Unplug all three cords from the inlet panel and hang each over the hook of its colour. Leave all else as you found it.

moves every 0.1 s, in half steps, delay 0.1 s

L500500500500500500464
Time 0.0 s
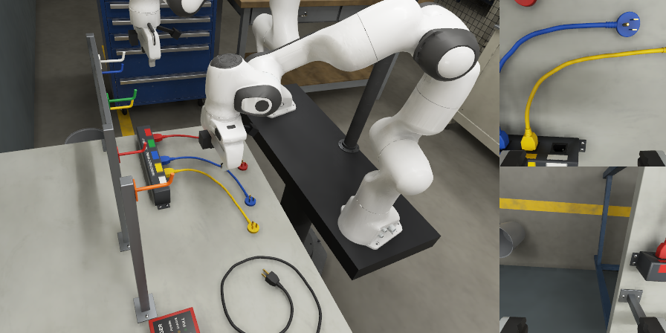C544 R434655527500600500542500409080e533574590 L498672435500600500542500409080e608574436

R488500510 L496502506500510500500
R465500527 L490504514500524500500
R451502539 L477508527500544500500
R451500539 L467514541500568500500
R465500527 L461518551500584500500
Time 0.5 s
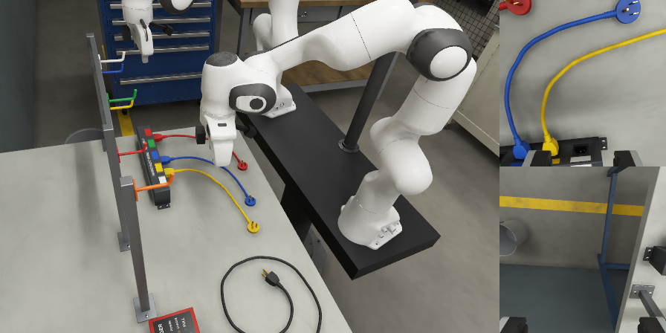C544 R427655534500600500542500409080e530575590 L494674440500600500516500401044e605574436

R486500514 L459518555500590500500
L459518555500594500500
L457518557500596500500
L455518557500596500500
L457518557500594500500
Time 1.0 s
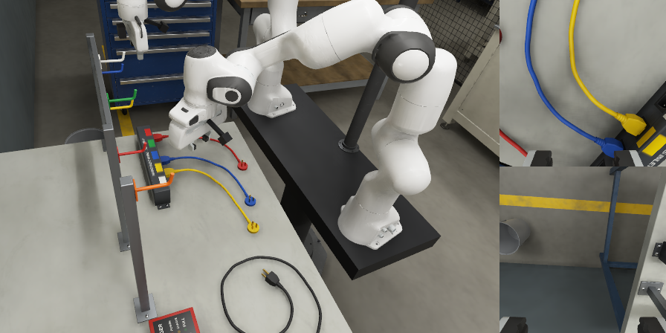C544 R423655536500600500542500409080e528575590 L482679455501600500431500427044e591578438

L457518555498594500500
L457518557498594502500
L457518557500594502500
L457520555500594502500
L455520555498594502500
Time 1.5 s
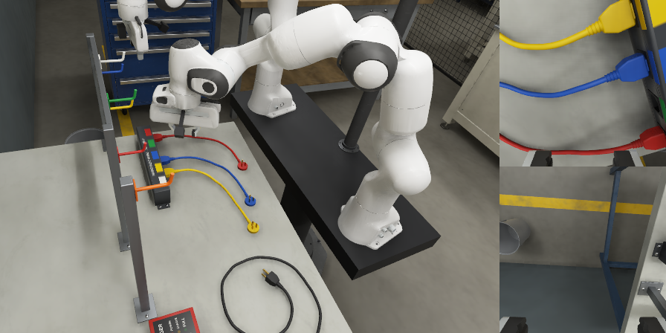C544 R424655536500600500542500409080e528575590 L470684471500600498401500513044e577586440

L455518557498594502500
L457516555498592502500
L461518549500586502500
L469514541500568502500
L477510529500546504500
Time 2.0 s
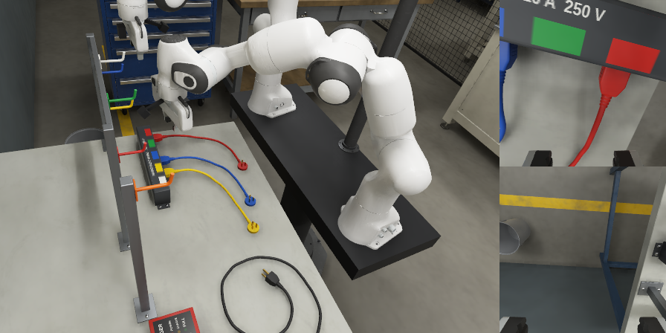C544 R423655536500600500542500409080e528575590 L458689486497600497448501585044e564596441

L488504518502524502500
L496502506502508502500
L498500498500500502500
hold
hold
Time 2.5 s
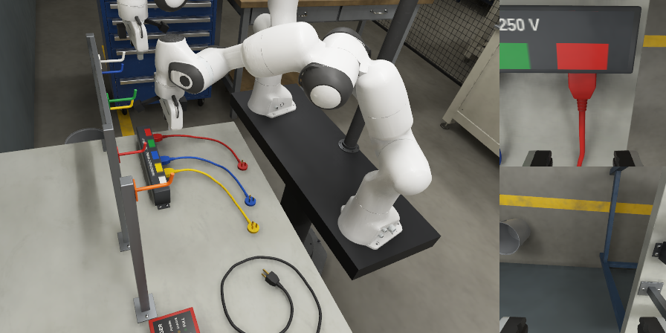C544 R424655536500600500542500409080e528575590 L456690489495600498463500593044e561599442

L494514498
L482534494500500500500
L474552487500502498500
L470554485
L470546487
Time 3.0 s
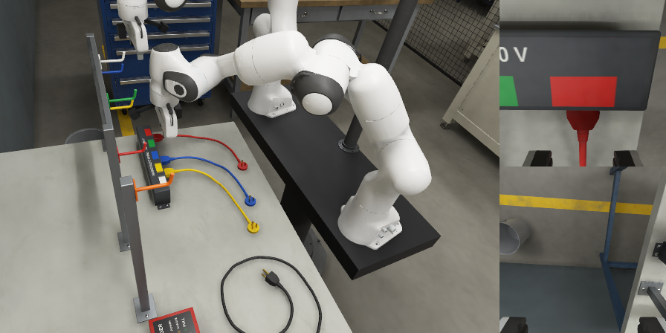C544 R424655536500600500542500409080e528575590 L452698487496600498464500593044e557604442

L474536489500500502460
L484522494500500502460
L492510498500500502460
hold
L500500500500500500460
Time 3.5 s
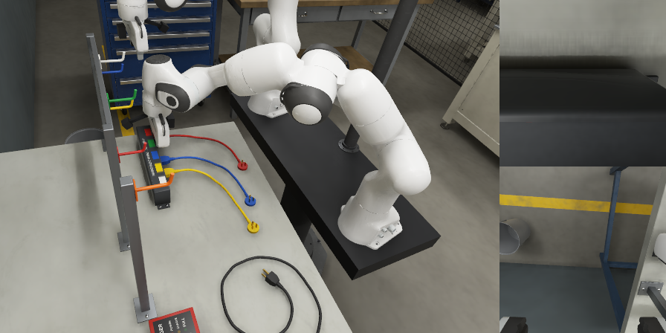C544 R424655536500600500542500409080e528575590 L447705485495600498464500593031e552611442

L502500500500500500474
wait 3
L512500504
L524500509
L542498515
L552492519
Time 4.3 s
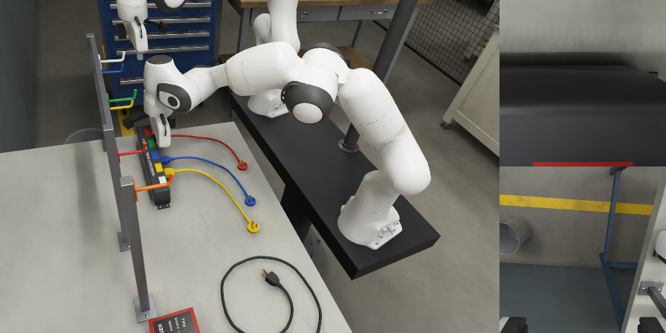C544 R423655536500600500542500409080e528575590 L448705486494600498464500593025e553610442

L548458517500498500500
L534422511498496502500
L528388509498494506500
R500500500 L526372509496490510500
L524364499496478516500
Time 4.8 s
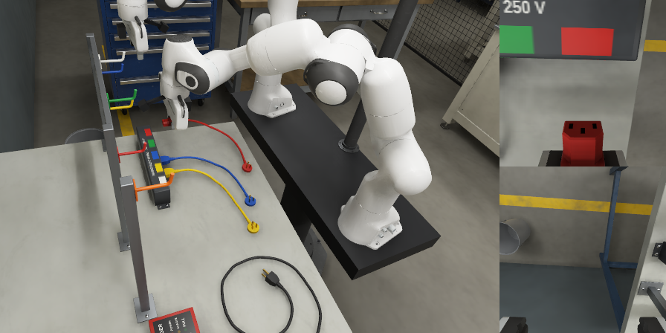C544 R423655536500600500542500409080e528575590 L459686490490599497460499592025e563597442

L526366489495464522500
L527368479495452528500
L527370471497442534500
L525376459501434542500
L521382447505430548500
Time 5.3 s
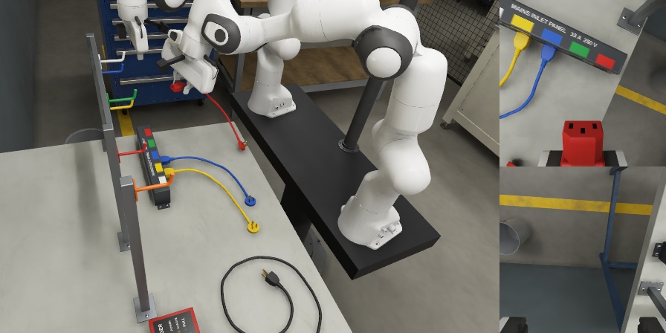C544 R423655536500600500542500409080e528575590 L467650484468593484426486566025e587581443

L522392439511432548500
L524404435515434550500
L524420433519436552500
L522436435523438553500
L520460438529440553500
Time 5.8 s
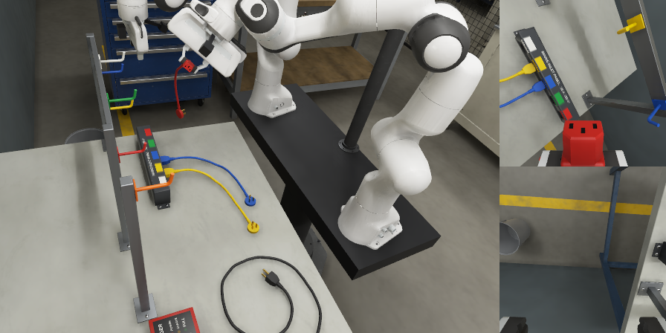C544 R424655536500600500542500409080e528575590 L473623467442574466421440505025e611574442

L519478446535446555500
L515492456541454555500
L513498462547464553500
L511502468549472547500
L509502472551478543500
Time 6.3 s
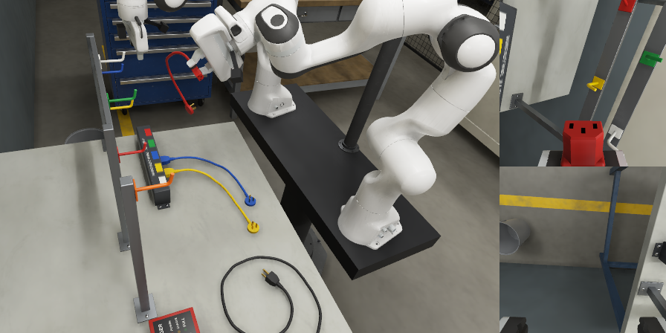C544 R423655536500600500542500409080e528575589 L478619453425553460470420448025e625573444

L507502476549482539500
L507502478545488533500
L506500482541492531500
L504500482539492529500
R500500500 L504502484535494523500
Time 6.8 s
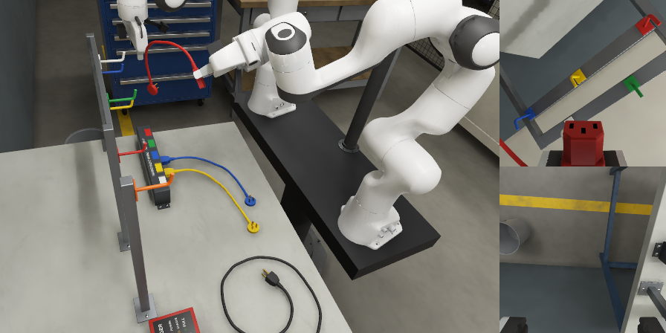C544 R423655536500600500542500409080e528575590 L480619447413540470505446416025e629574448

L502502486530496517500
L500500490516498510500
hold
L500500500
L500500500502498500500
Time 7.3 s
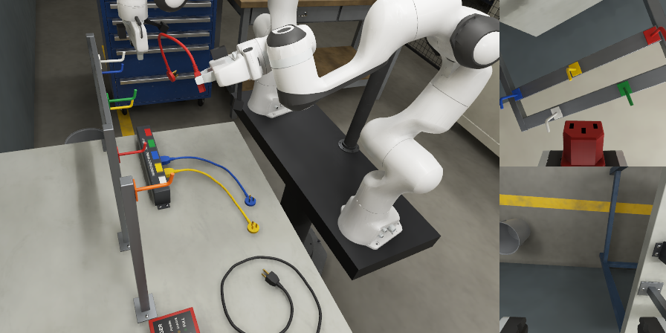C544 R423655536500600500542500409080e528575589 L480620445410535474512462408025e629574449

hold
hold
L502504482498500500500
L505508456496498498500
L510514422494496496500
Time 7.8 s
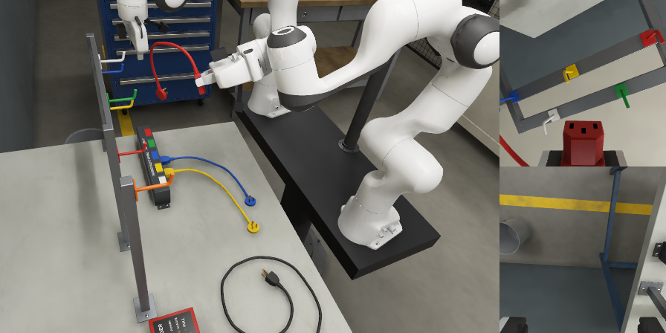C544 R423655536500600500542500409080e528575589 L481620442410535473513462408025e629574449

L517518400494494496500
L519522386494494496500
L519524380492494494500
L513526376490494492500
L505528380490492492500
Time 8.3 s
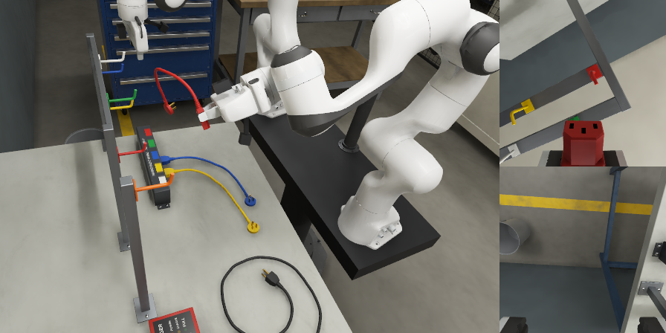C544 R423655536500600500542500409080e528575590 L485626413413537466515455412025e627573443

L479532397488490492500
L450534421488490492500
L430534440490492494500
L429534454492496496500
L449544473496498498500
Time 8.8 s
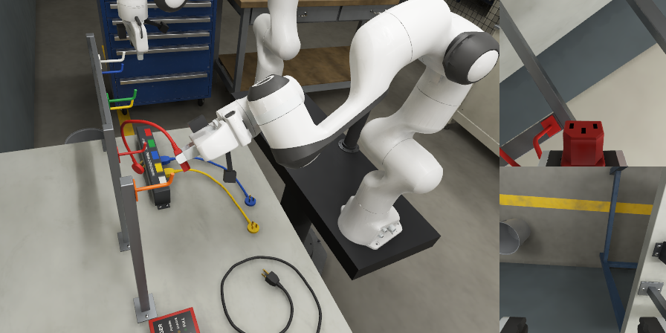C544 R423655536500600500542500409080e528575590 L474635389419540457516445418025e611573432

L472560487
L488568490502498500500
L494568484502494498500
L501566478504492494500
L503562474506492492500
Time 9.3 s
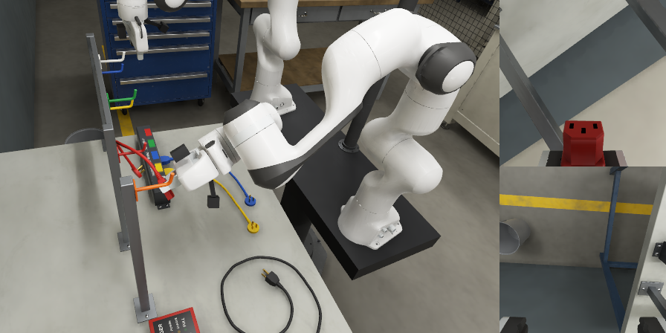C544 R423655536500600500542500409080e528575590 L469652383421542454518444419025e598577426

L501556468508490494500
L499550466506490494500
L497542468506492494500
L499534474504494494519
L500522486
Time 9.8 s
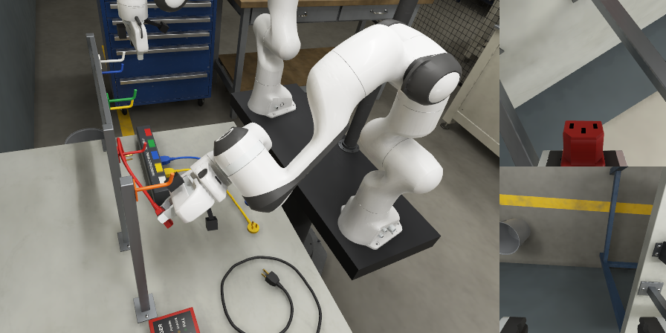C544 R423655536500600500542500409080e528575590 L468666374428549450522448417025e590580421

L500508496
hold
L500502500
L500502500
L500500500502500500500
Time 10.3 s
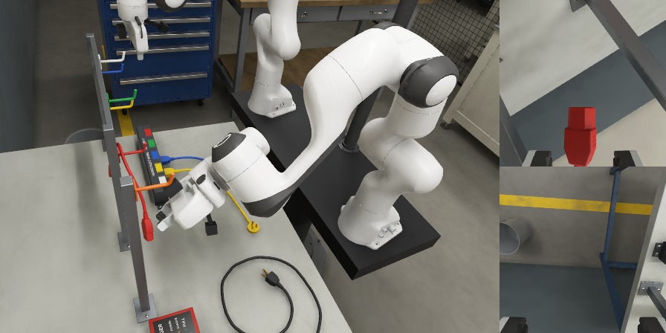C544 R423655536500600500542500409080e528575589 L468668373429550450522448417044e588581419

hold
L500500500500500500500
hold
hold
R489500522 L518490506502496498500
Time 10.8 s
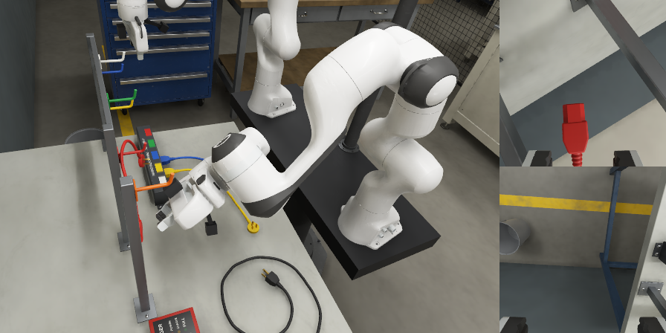C544 R423655536500600500542500409080e528575589 L468668373429550450522449417044e588581419

R479500543 L536480513504492494500
R477500553 L555476521508484488500
R479500543 L567484528512478482500
R487500528 L565490526515478478500
L553496525517484476500
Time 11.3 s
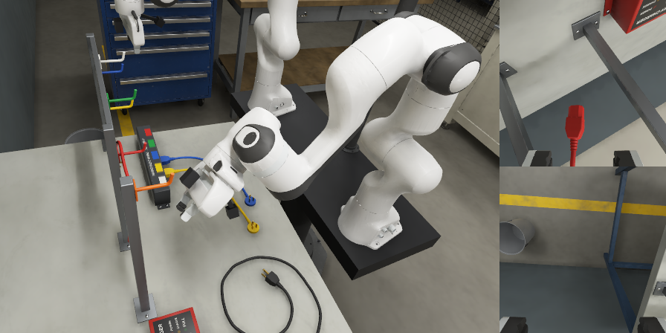C544 R418655547500600500542500409080e527575591 L482664378442561446528452417044e599576425

R500500500 L545504525519488474500
L543504527519492472500
L533510545511512464500
L522518561503536456500
L514524572497550452500e510498502
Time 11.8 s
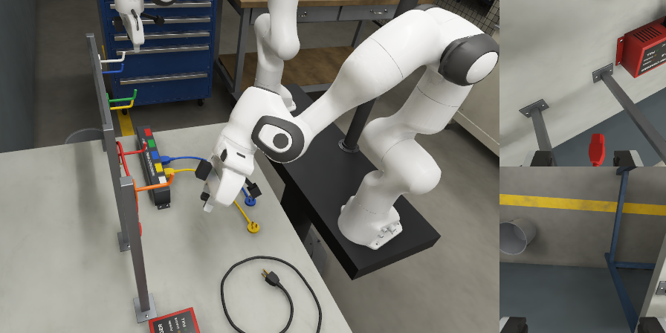C544 R418655547500600500542500409080e527575591 L493666388464582455513457411044e611573432

L506526582495562450500
L498530588493574450500
L490532592493582454500
L484532588495584458500
L478530581497584462500
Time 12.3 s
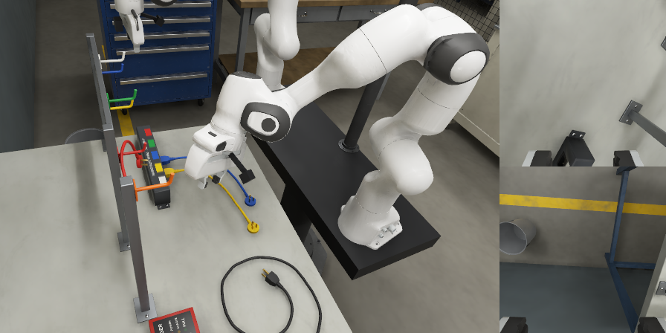C544 R418655547500600500542500409080e527575591 L493674412480593470435464433044e609574433

L472530577499586466500
L466528571499588472500
L464526563497590476500
L463522557496590482500
L463522553496590486500
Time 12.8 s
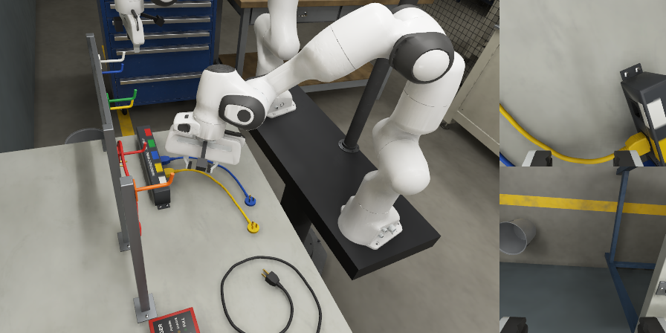C544 R418655547500600500542500409080e527575591 L485682432487597481401489511044e596576435

L463522549496592488500
L463522551496592490500
L463520547498586494500
L469518541500574496500
L477514531502552496500
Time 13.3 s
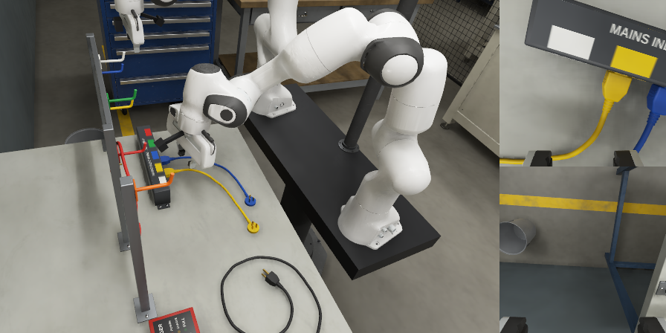C544 R418655547500600500542500409080e527575591 L474688446485598490445500583044e585581437

L487508520502532498500
L494502508502514500500
hold
L500500500500500500500
hold
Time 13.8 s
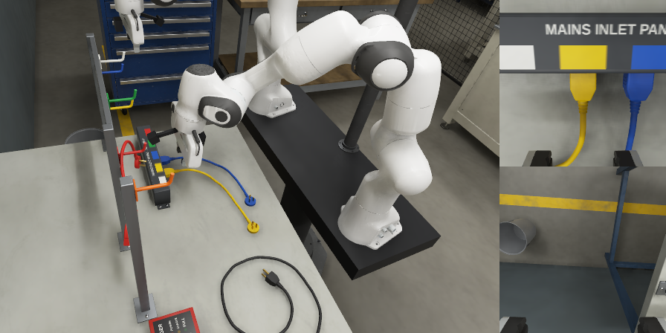C544 R418655547500600500542500409080e527575591 L472689450485599494464500593044e581583436

L498504500
L486524494
L474544489500498500500
L468556487
L466554487
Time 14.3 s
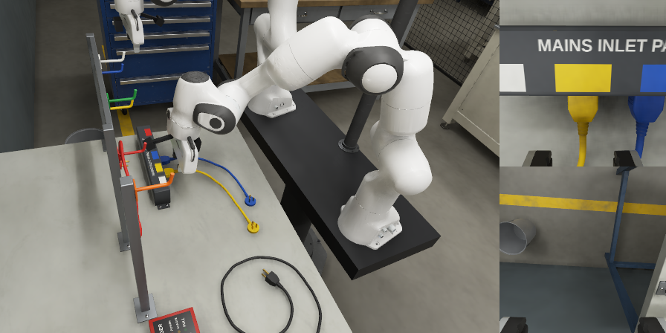C544 R418655547500600500542500409080e527575591 L468696448485599494463500593044e577586436

L470544487
L478530489500500502460
L488514496500500502460
L496506500500500500460
hold
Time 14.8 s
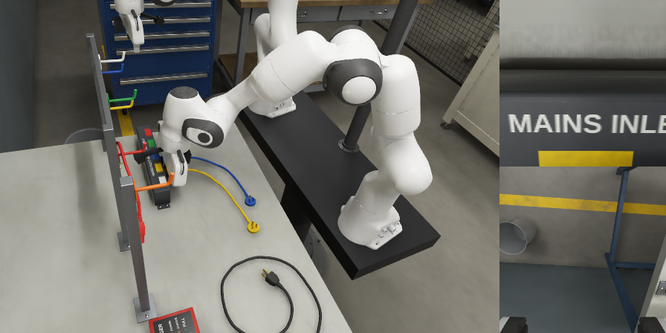C544 R418655547500600500542500409080e527575591 L462705446485599494463500593036e568592435

L500500500500500500474
hold
hold
hold
hold
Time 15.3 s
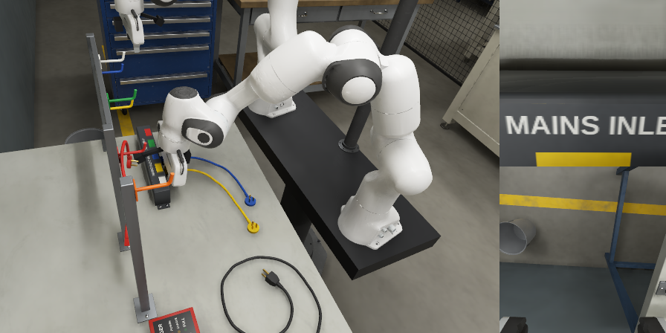C544 R418655547500600500542500409080e527575591 L462705446485599494463500593025e567593435

L512500504
L524500509
L538500515
L548494519
L546468517500500500500
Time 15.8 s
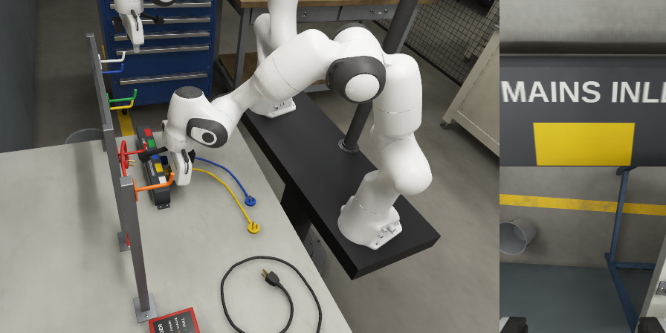C544 R418655547500600500542500409080e527575591 L467705448485599494463500593025e569591435

L536436513498498502500
L530400511498494504500
R500500500 L520376509498492508500
L512364502496480512500
L508366498496468518500
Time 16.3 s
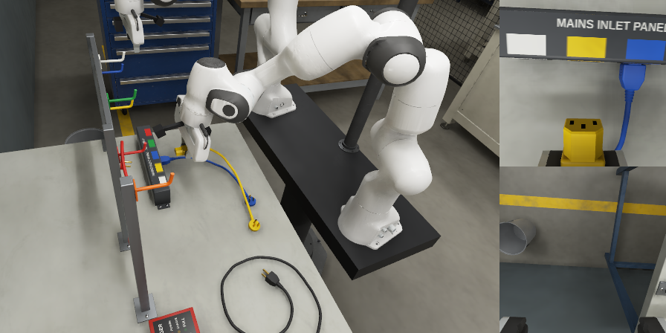C544 R418655547500600500542500409080e527575591 L475681451479597491458499591025e587580437

L506364494495454524500
L506366488497442530500
L504374486501434536500
L504384484503430540500
L505400480507428544500
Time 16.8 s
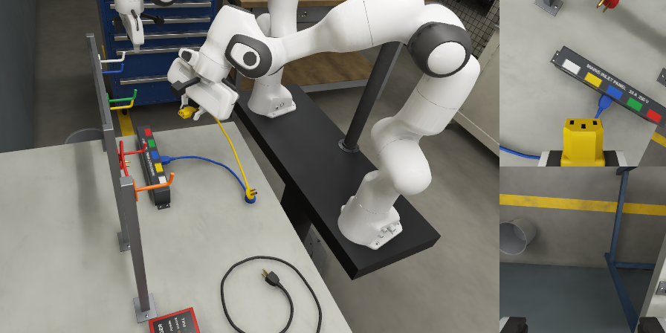C544 R418655547500600500542500409080e527575591 L476645448462589474419482556025e608574438

L507416478511428546500
L507432478515432546500
L507444480519434548500
L507462480525436549500
L504478482531440551500
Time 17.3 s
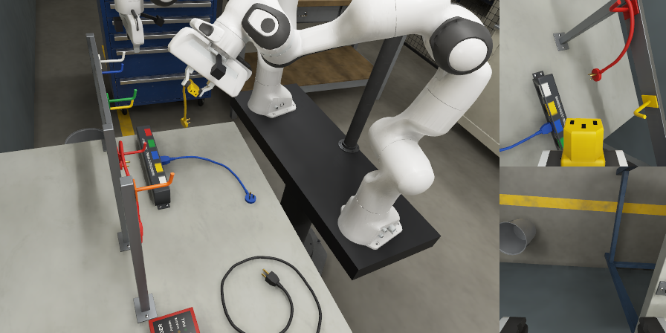C544 R418655547500600500542500409080e527575591 L478625442449573455421439491025e619573441

L500492484539446551500e516500500
L500500488547454553500
L498504488555462551500
L494502490561468550500
L492502488565474548500
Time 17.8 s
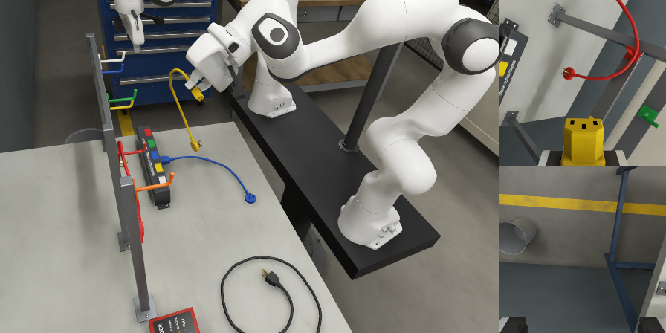C544 R418655547500600500542500409080e527575591 L478623438436564459474431433025e624573442

L494504488563480544500
L496502492551486533500
L496502494537492523500
L498500496520496511500
hold
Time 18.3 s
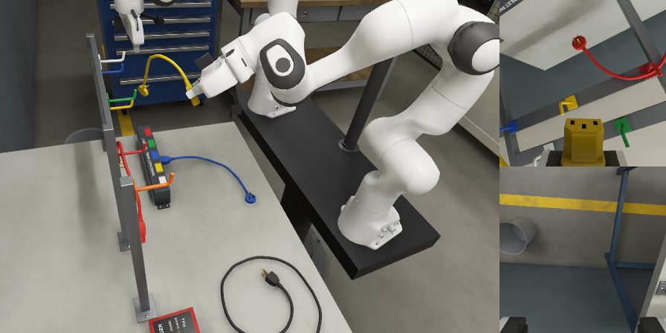C544 R418655547500600500542500409080e527575591 L477624436421557477505468406026e625573442

hold
hold
L488510496492494498500
L474524489482486496500
L454540481472476489500
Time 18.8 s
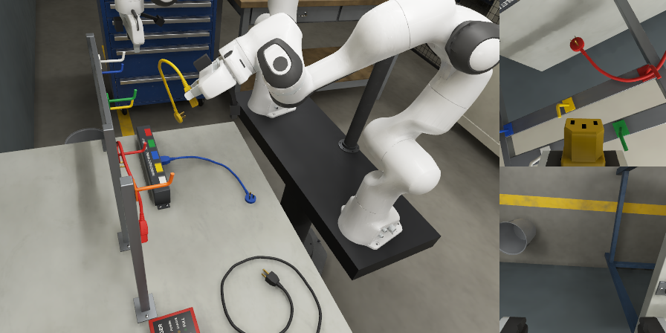C544 R418655547500600500542500409080e527575591 L475626435423557472507464407026e624573443

L441544470468474487500
L425538466480482491500
L421530466
L445542475
L472560483
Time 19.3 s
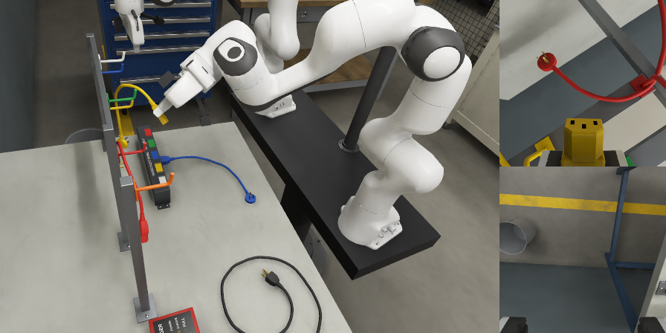C544 R418655547500600500542500409080e527575591 L457636427434556450518447417026e602575436

L488570488506498504500
L494574486512492506500
L498572484522486511500
L502570484530482513500
L503566480532480511500
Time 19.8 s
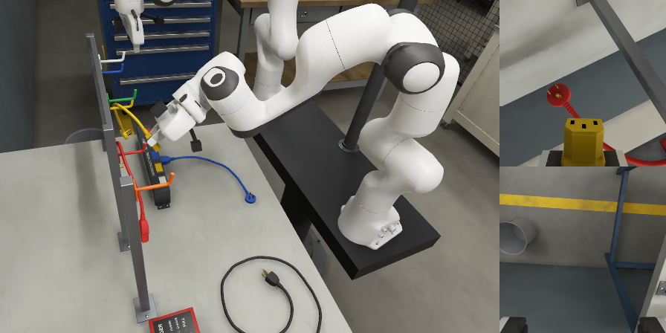C544 R418655547500600500542500409080e527575591 L454656423433557452528460413026e591579430

L503562480528480511500
L503558480526482511500
L503558478526482511500
L501550478524484511500
L500540484518488506519
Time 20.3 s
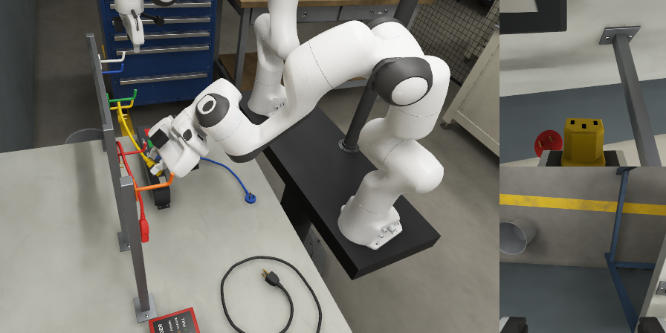C544 R418655547500600500542500409080e527575591 L455672417435562456548488413026e584582424

L502522492510492502500
L500508498
L500502500500500500500
hold
hold
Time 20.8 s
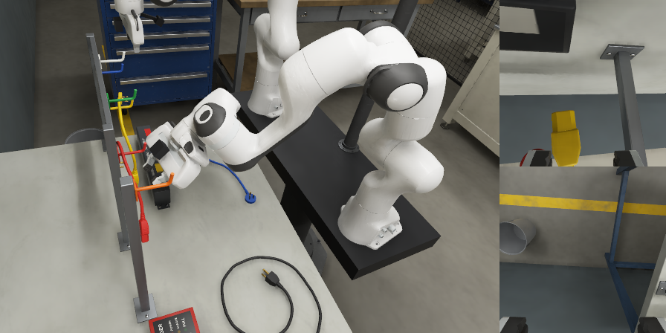C544 R418655547500600500542500409080e527575591 L455677416435563457552495415045e581584422

hold
hold
hold
L516490508502504496500
L534480515506508492500
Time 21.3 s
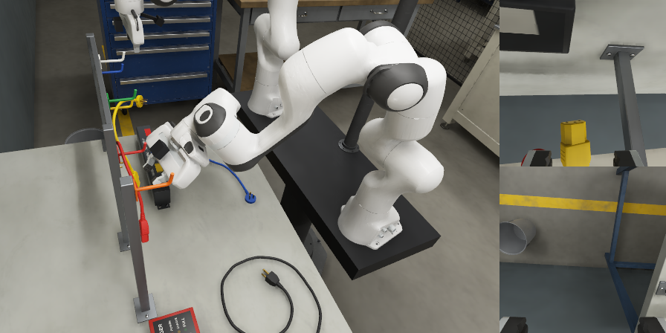C544 R418655547500600500542500409080e527575591 L456677416436564457552495414045e581584422

L549478521508512484500
L557486523513518476500
L553490523513520472500
L542494517511518472500
L534500515511516474500
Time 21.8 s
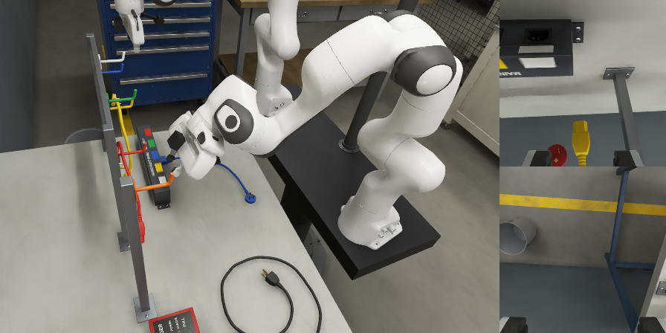C544 R418655547500600500542500409080e527575591 L469672422444579473537495407045e593578427

L534500511511514474500
L534500515509516472500
L535504529495534466500
L537512545479558457500
L529516553471574461500
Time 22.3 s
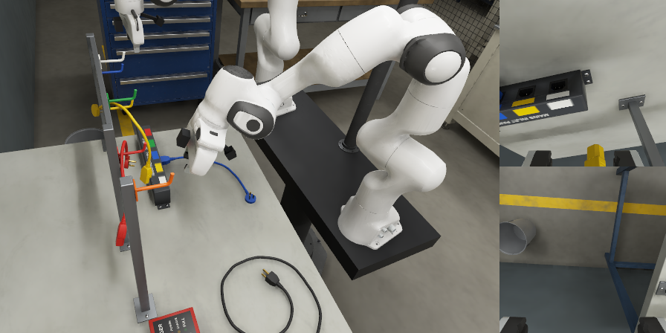C544 R418655547500600500542500409080e527575591 L479673428465593487509489401045e600575434

L517518550469582469500
L507518546473586473500
L501518546477588477500
L497518544479588479500
L495518542481588479500
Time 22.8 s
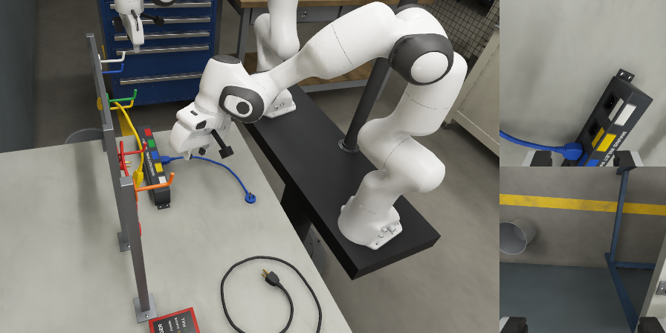C544 R418655547500600500542500409080e527575591 L482678441478596483430473434045e597576434

L489518540483590478500
L485518540485590478500
L477518537484588482500
L473520533484588484500e455522469
L469520533484590486500
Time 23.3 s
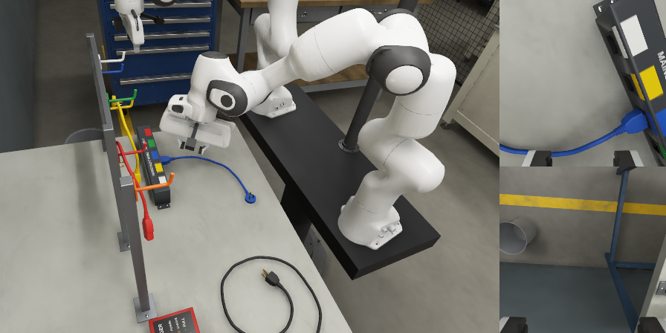C544 R418655547500600500542500409080e527575591 L477683452484597483403487519045e588580430

L463520531486590490500
L465518533490588492500
L467518531494584494500
L475514523498566498500
L484510516500542500500
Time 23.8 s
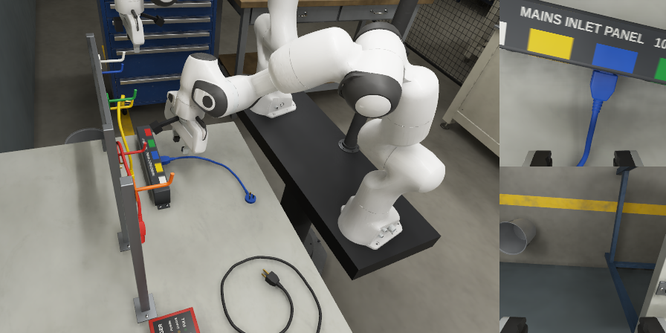C544 R418655547500600500542500409080e527575591 L468689461480597488450500587045e576588422

L492504510502522500500
hold
hold
hold
L488522494
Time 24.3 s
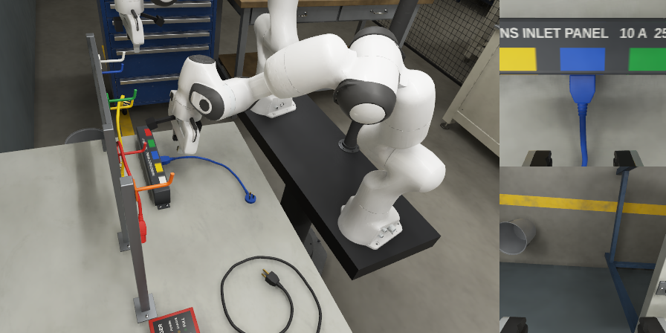C544 R418655547500600500542500409080e527575591 L467689463479597492464500593045e573590420

L476544489
L468558487
L466554487
L470544489
L476532491500500502460
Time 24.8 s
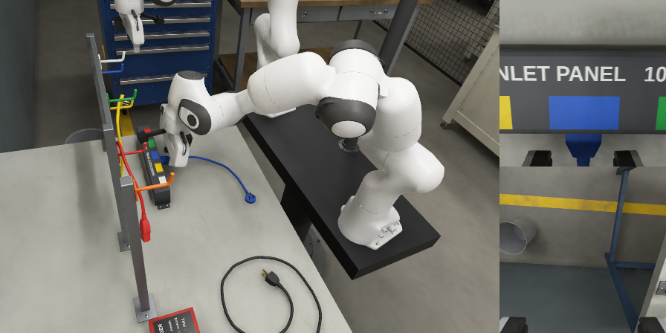C544 R418655547500600500542500409080e527575591 L459702460479598492463500593045e565598417

L488516498500500502460
L496506498498500500460
hold
L500500500500500500468
hold
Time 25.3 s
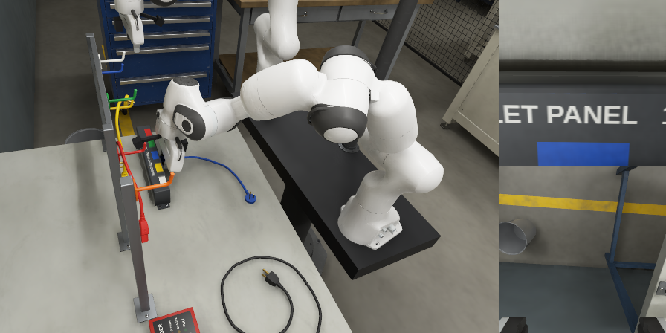C544 R418655547500600500542500409080e527575591 L457705459479597491463500593026e561601417

hold
hold
hold
hold
hold
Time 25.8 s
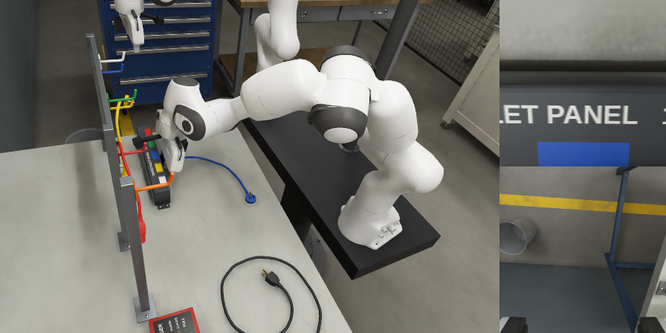C544 R418655547500600500542500409080e527575591 L457705459479597491463500593025e561601417

L510500504
L522500509
L536498513
L548494517500500500500
L548468519
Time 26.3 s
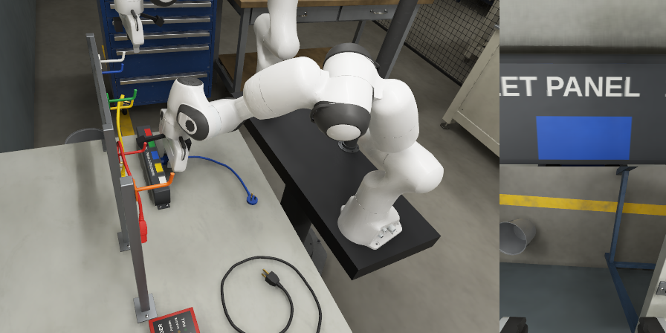C544 R418655547500600500542500409080e527575591 L461705461479597492463500593025e563600417

L538436515500498502500
L530404513498496504500
L520380509496492508500
L510368508496482512500
L504366508496474516500
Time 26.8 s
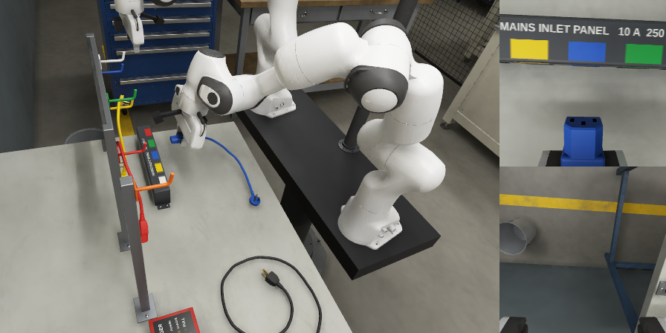C544 R418655547500600500542500409080e527575591 L469681464473596488458499591025e579586423

L500364508495462524500
L498366510499452532500
L496372514503444540500
L494382514507436544500
L492400518515436548500
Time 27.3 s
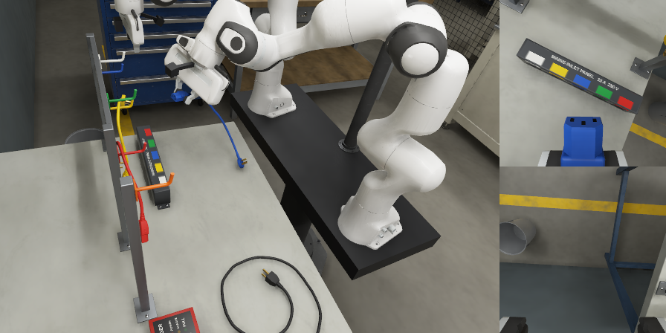C544 R418655547500600500542500409080e527575591 L469645466455585472425481563025e599576440

L490416518521438551500
L490434518527440551500
L491450520533442549500
L492472518541446549500
L492488514547448547500
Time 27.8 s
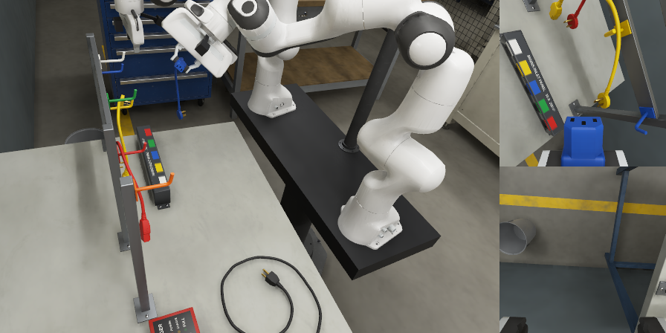C544 R418655547500600500542500409080e527575591 L467626471439568459425433502025e606575445

L492498510553452543500
L492502510559456540500e506500508
L492502508563460538500
L492504510565464538500
L492504508567468536500
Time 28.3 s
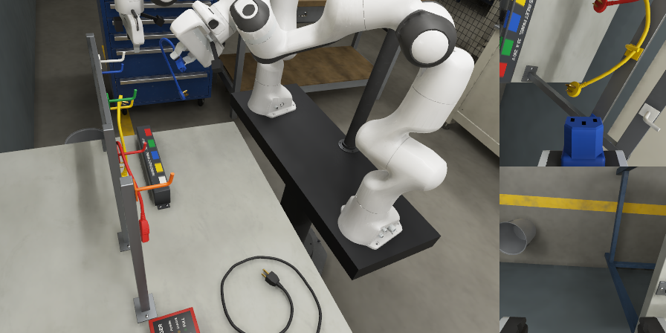C544 R418655548500600500542500409080e527575591 L464625474430562466470430435025e607575447

L492502508567472532500
L492502504553480525500
L494502502536488517500
L498502504518494508500
hold
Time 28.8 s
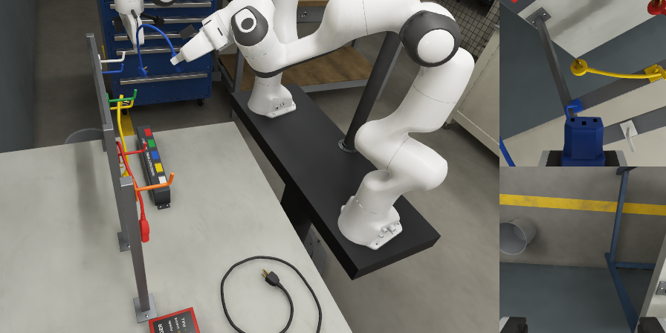C544 R418655547500600500542500409080e527575591 L463626476421558480500467406026e607575447

hold
L500498498502500500500
hold
hold
L486512496494496498500
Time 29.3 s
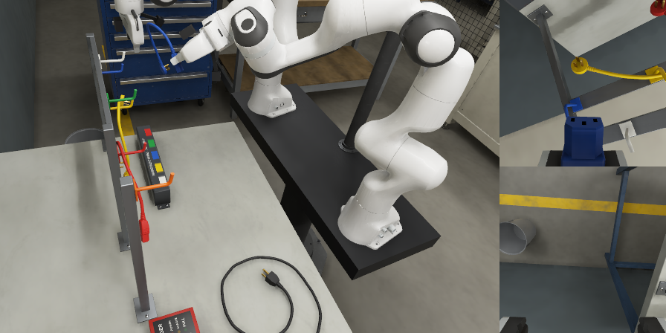C544 R418655547500600500542500409080e527575591 L463626476421557480500468405026e607575447

L470524489486490492500
L449536477482484486500
L433542470482482486500
L419540464488488492500
L419534470
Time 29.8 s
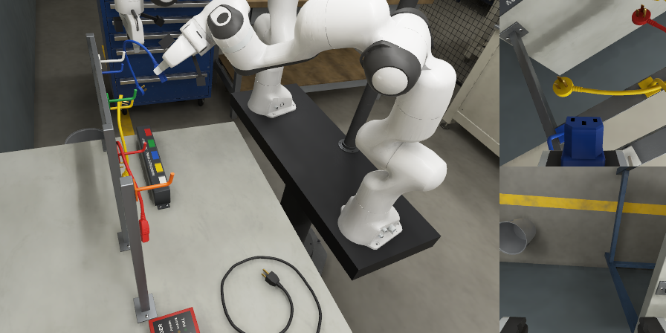C544 R418655547500600500542500409080e527575591 L450634470430561463507455411026e588580430

L445544479500500500500
R500500500 L470560485
L488566488500502504500e476520485
L496570484502502504500e482516482
L501568478504502504500
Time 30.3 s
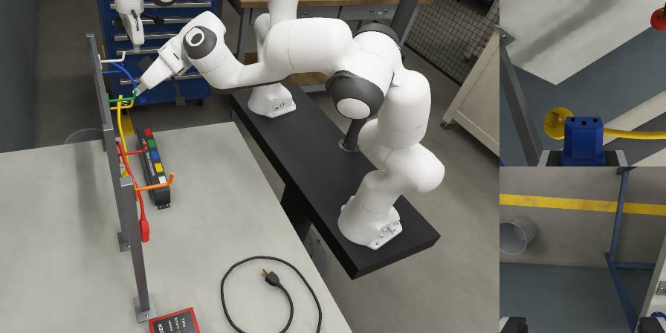C544 R418655547500600500542500409080e527575591 L438649465430561462508454412026e572590424

L505562476504504502500
L507558472504504502500
L507554468504502502500
L507544472504502502500
L505536478504502502500
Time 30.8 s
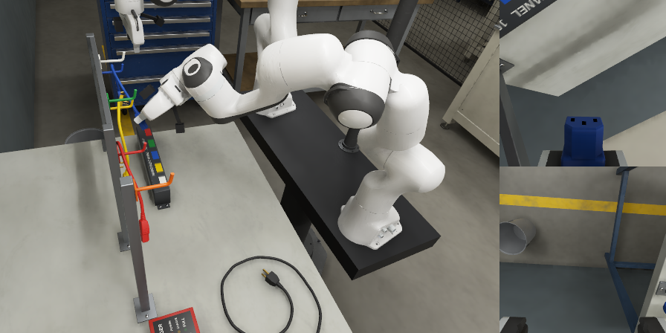C544 R418655547500600500542500409080e527575591 L440666457428560466508457410026e570593419

L502522486
hold
hold
hold
L500502500500500500540
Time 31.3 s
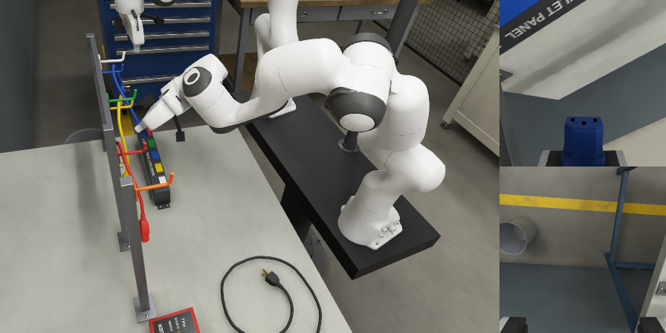C544 R418655547500600500542500409080e527575591 L440669455427560467507459409026e569593418

L500502500500500500540
L500504500500500500540
L502502500500498500540
L516492506500496500527
L534478515500494498500
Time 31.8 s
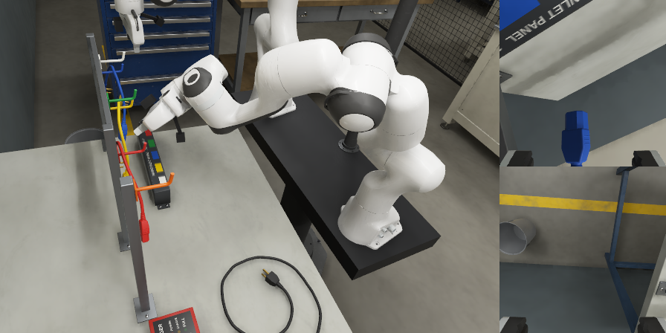C544 R418655547500600500542500409080e527575591 L441670455427560466508459409080e569593418

L555464523502492496500
L573456528504488496500e563450532
L587450532506484496500
L595448536506484496500
L597446537506482496500
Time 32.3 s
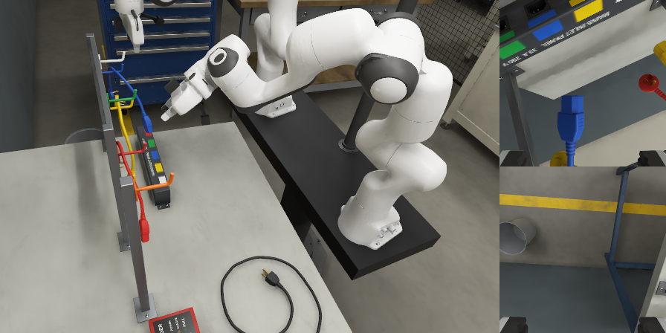C544 R418655547500600500542500409080e527575591 L460659462432563461517462409080e584582426

L591452534506482494500
L569466526504486494500
L546476517502490496500
L522488505502494498500
hold
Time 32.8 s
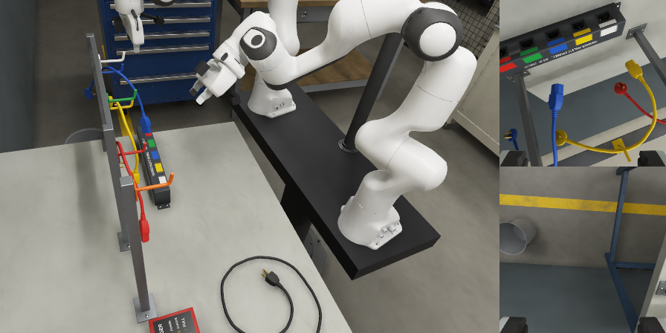C544 R418655547500600500542500409080e527575591 L479648469439566456527465410080e612575452

hold
L500500500
hold
hold
hold
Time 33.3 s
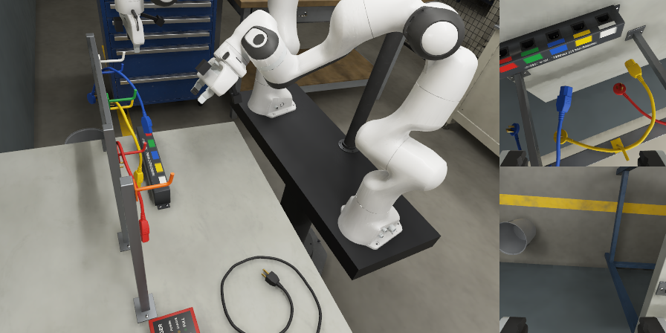C544 R418655547500600500542500409080e527575591 L479648469439566456527466410080e613575453

hold
hold
hold
hold
hold
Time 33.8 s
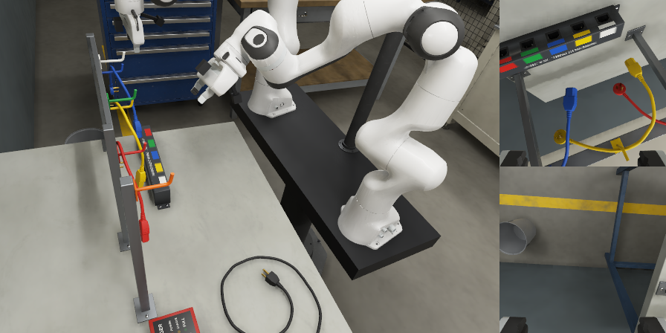C544 R418655547500600500542500409080e527575591 L479648469439566456527466410080e613575453

hold
hold
hold
hold
hold
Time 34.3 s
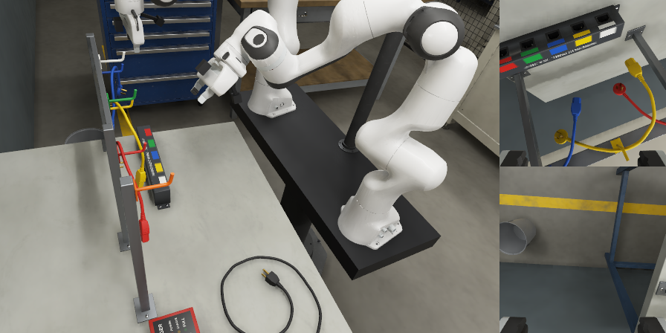C544 R418655547500600500542500409080e527575591 L479648469439566456527466410080e613575453

hold
hold
hold
hold
hold
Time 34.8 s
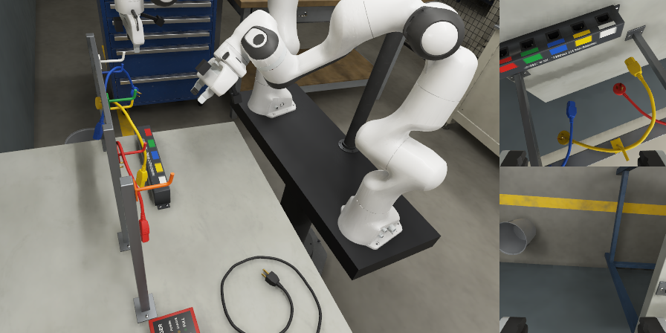C544 R418655547500600500542500409080e527575591 L479648469439566456527466410080e613575453

hold
hold
hold
hold
hold
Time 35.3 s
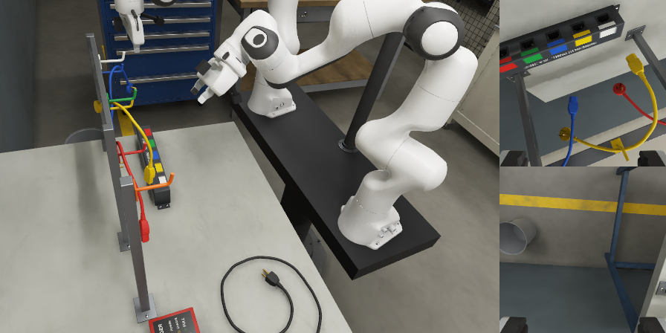C544 R418655547500600500542500409080e527575591 L479648469439566456527466410080e613575453

hold
hold
hold
hold
hold
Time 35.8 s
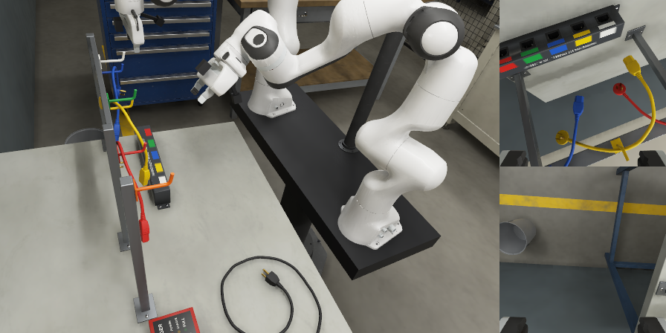C544 R418655547500600500542500409080e527575591 L479648469439566456527466410080e613575453

hold
hold
hold
hold
hold
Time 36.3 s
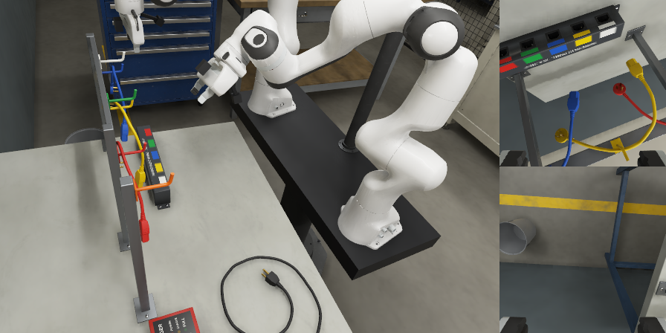C544 R418655547500600500542500409080e527575591 L479648469439566456527466410080e613575453

hold
hold
hold
hold
hold
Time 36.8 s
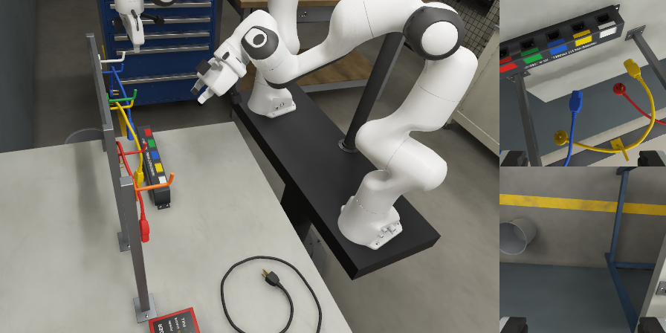C544 R418655547500600500542500409080e527575591 L479648469439566456527466410080e613575453

hold
hold
hold
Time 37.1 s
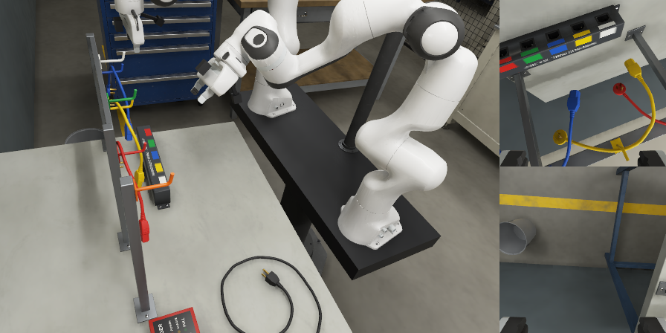C544 R418655547500600500542500409080e527575591 L479648469439566456527466410080e613575453

hold
hold
hold
hold
hold
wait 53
done
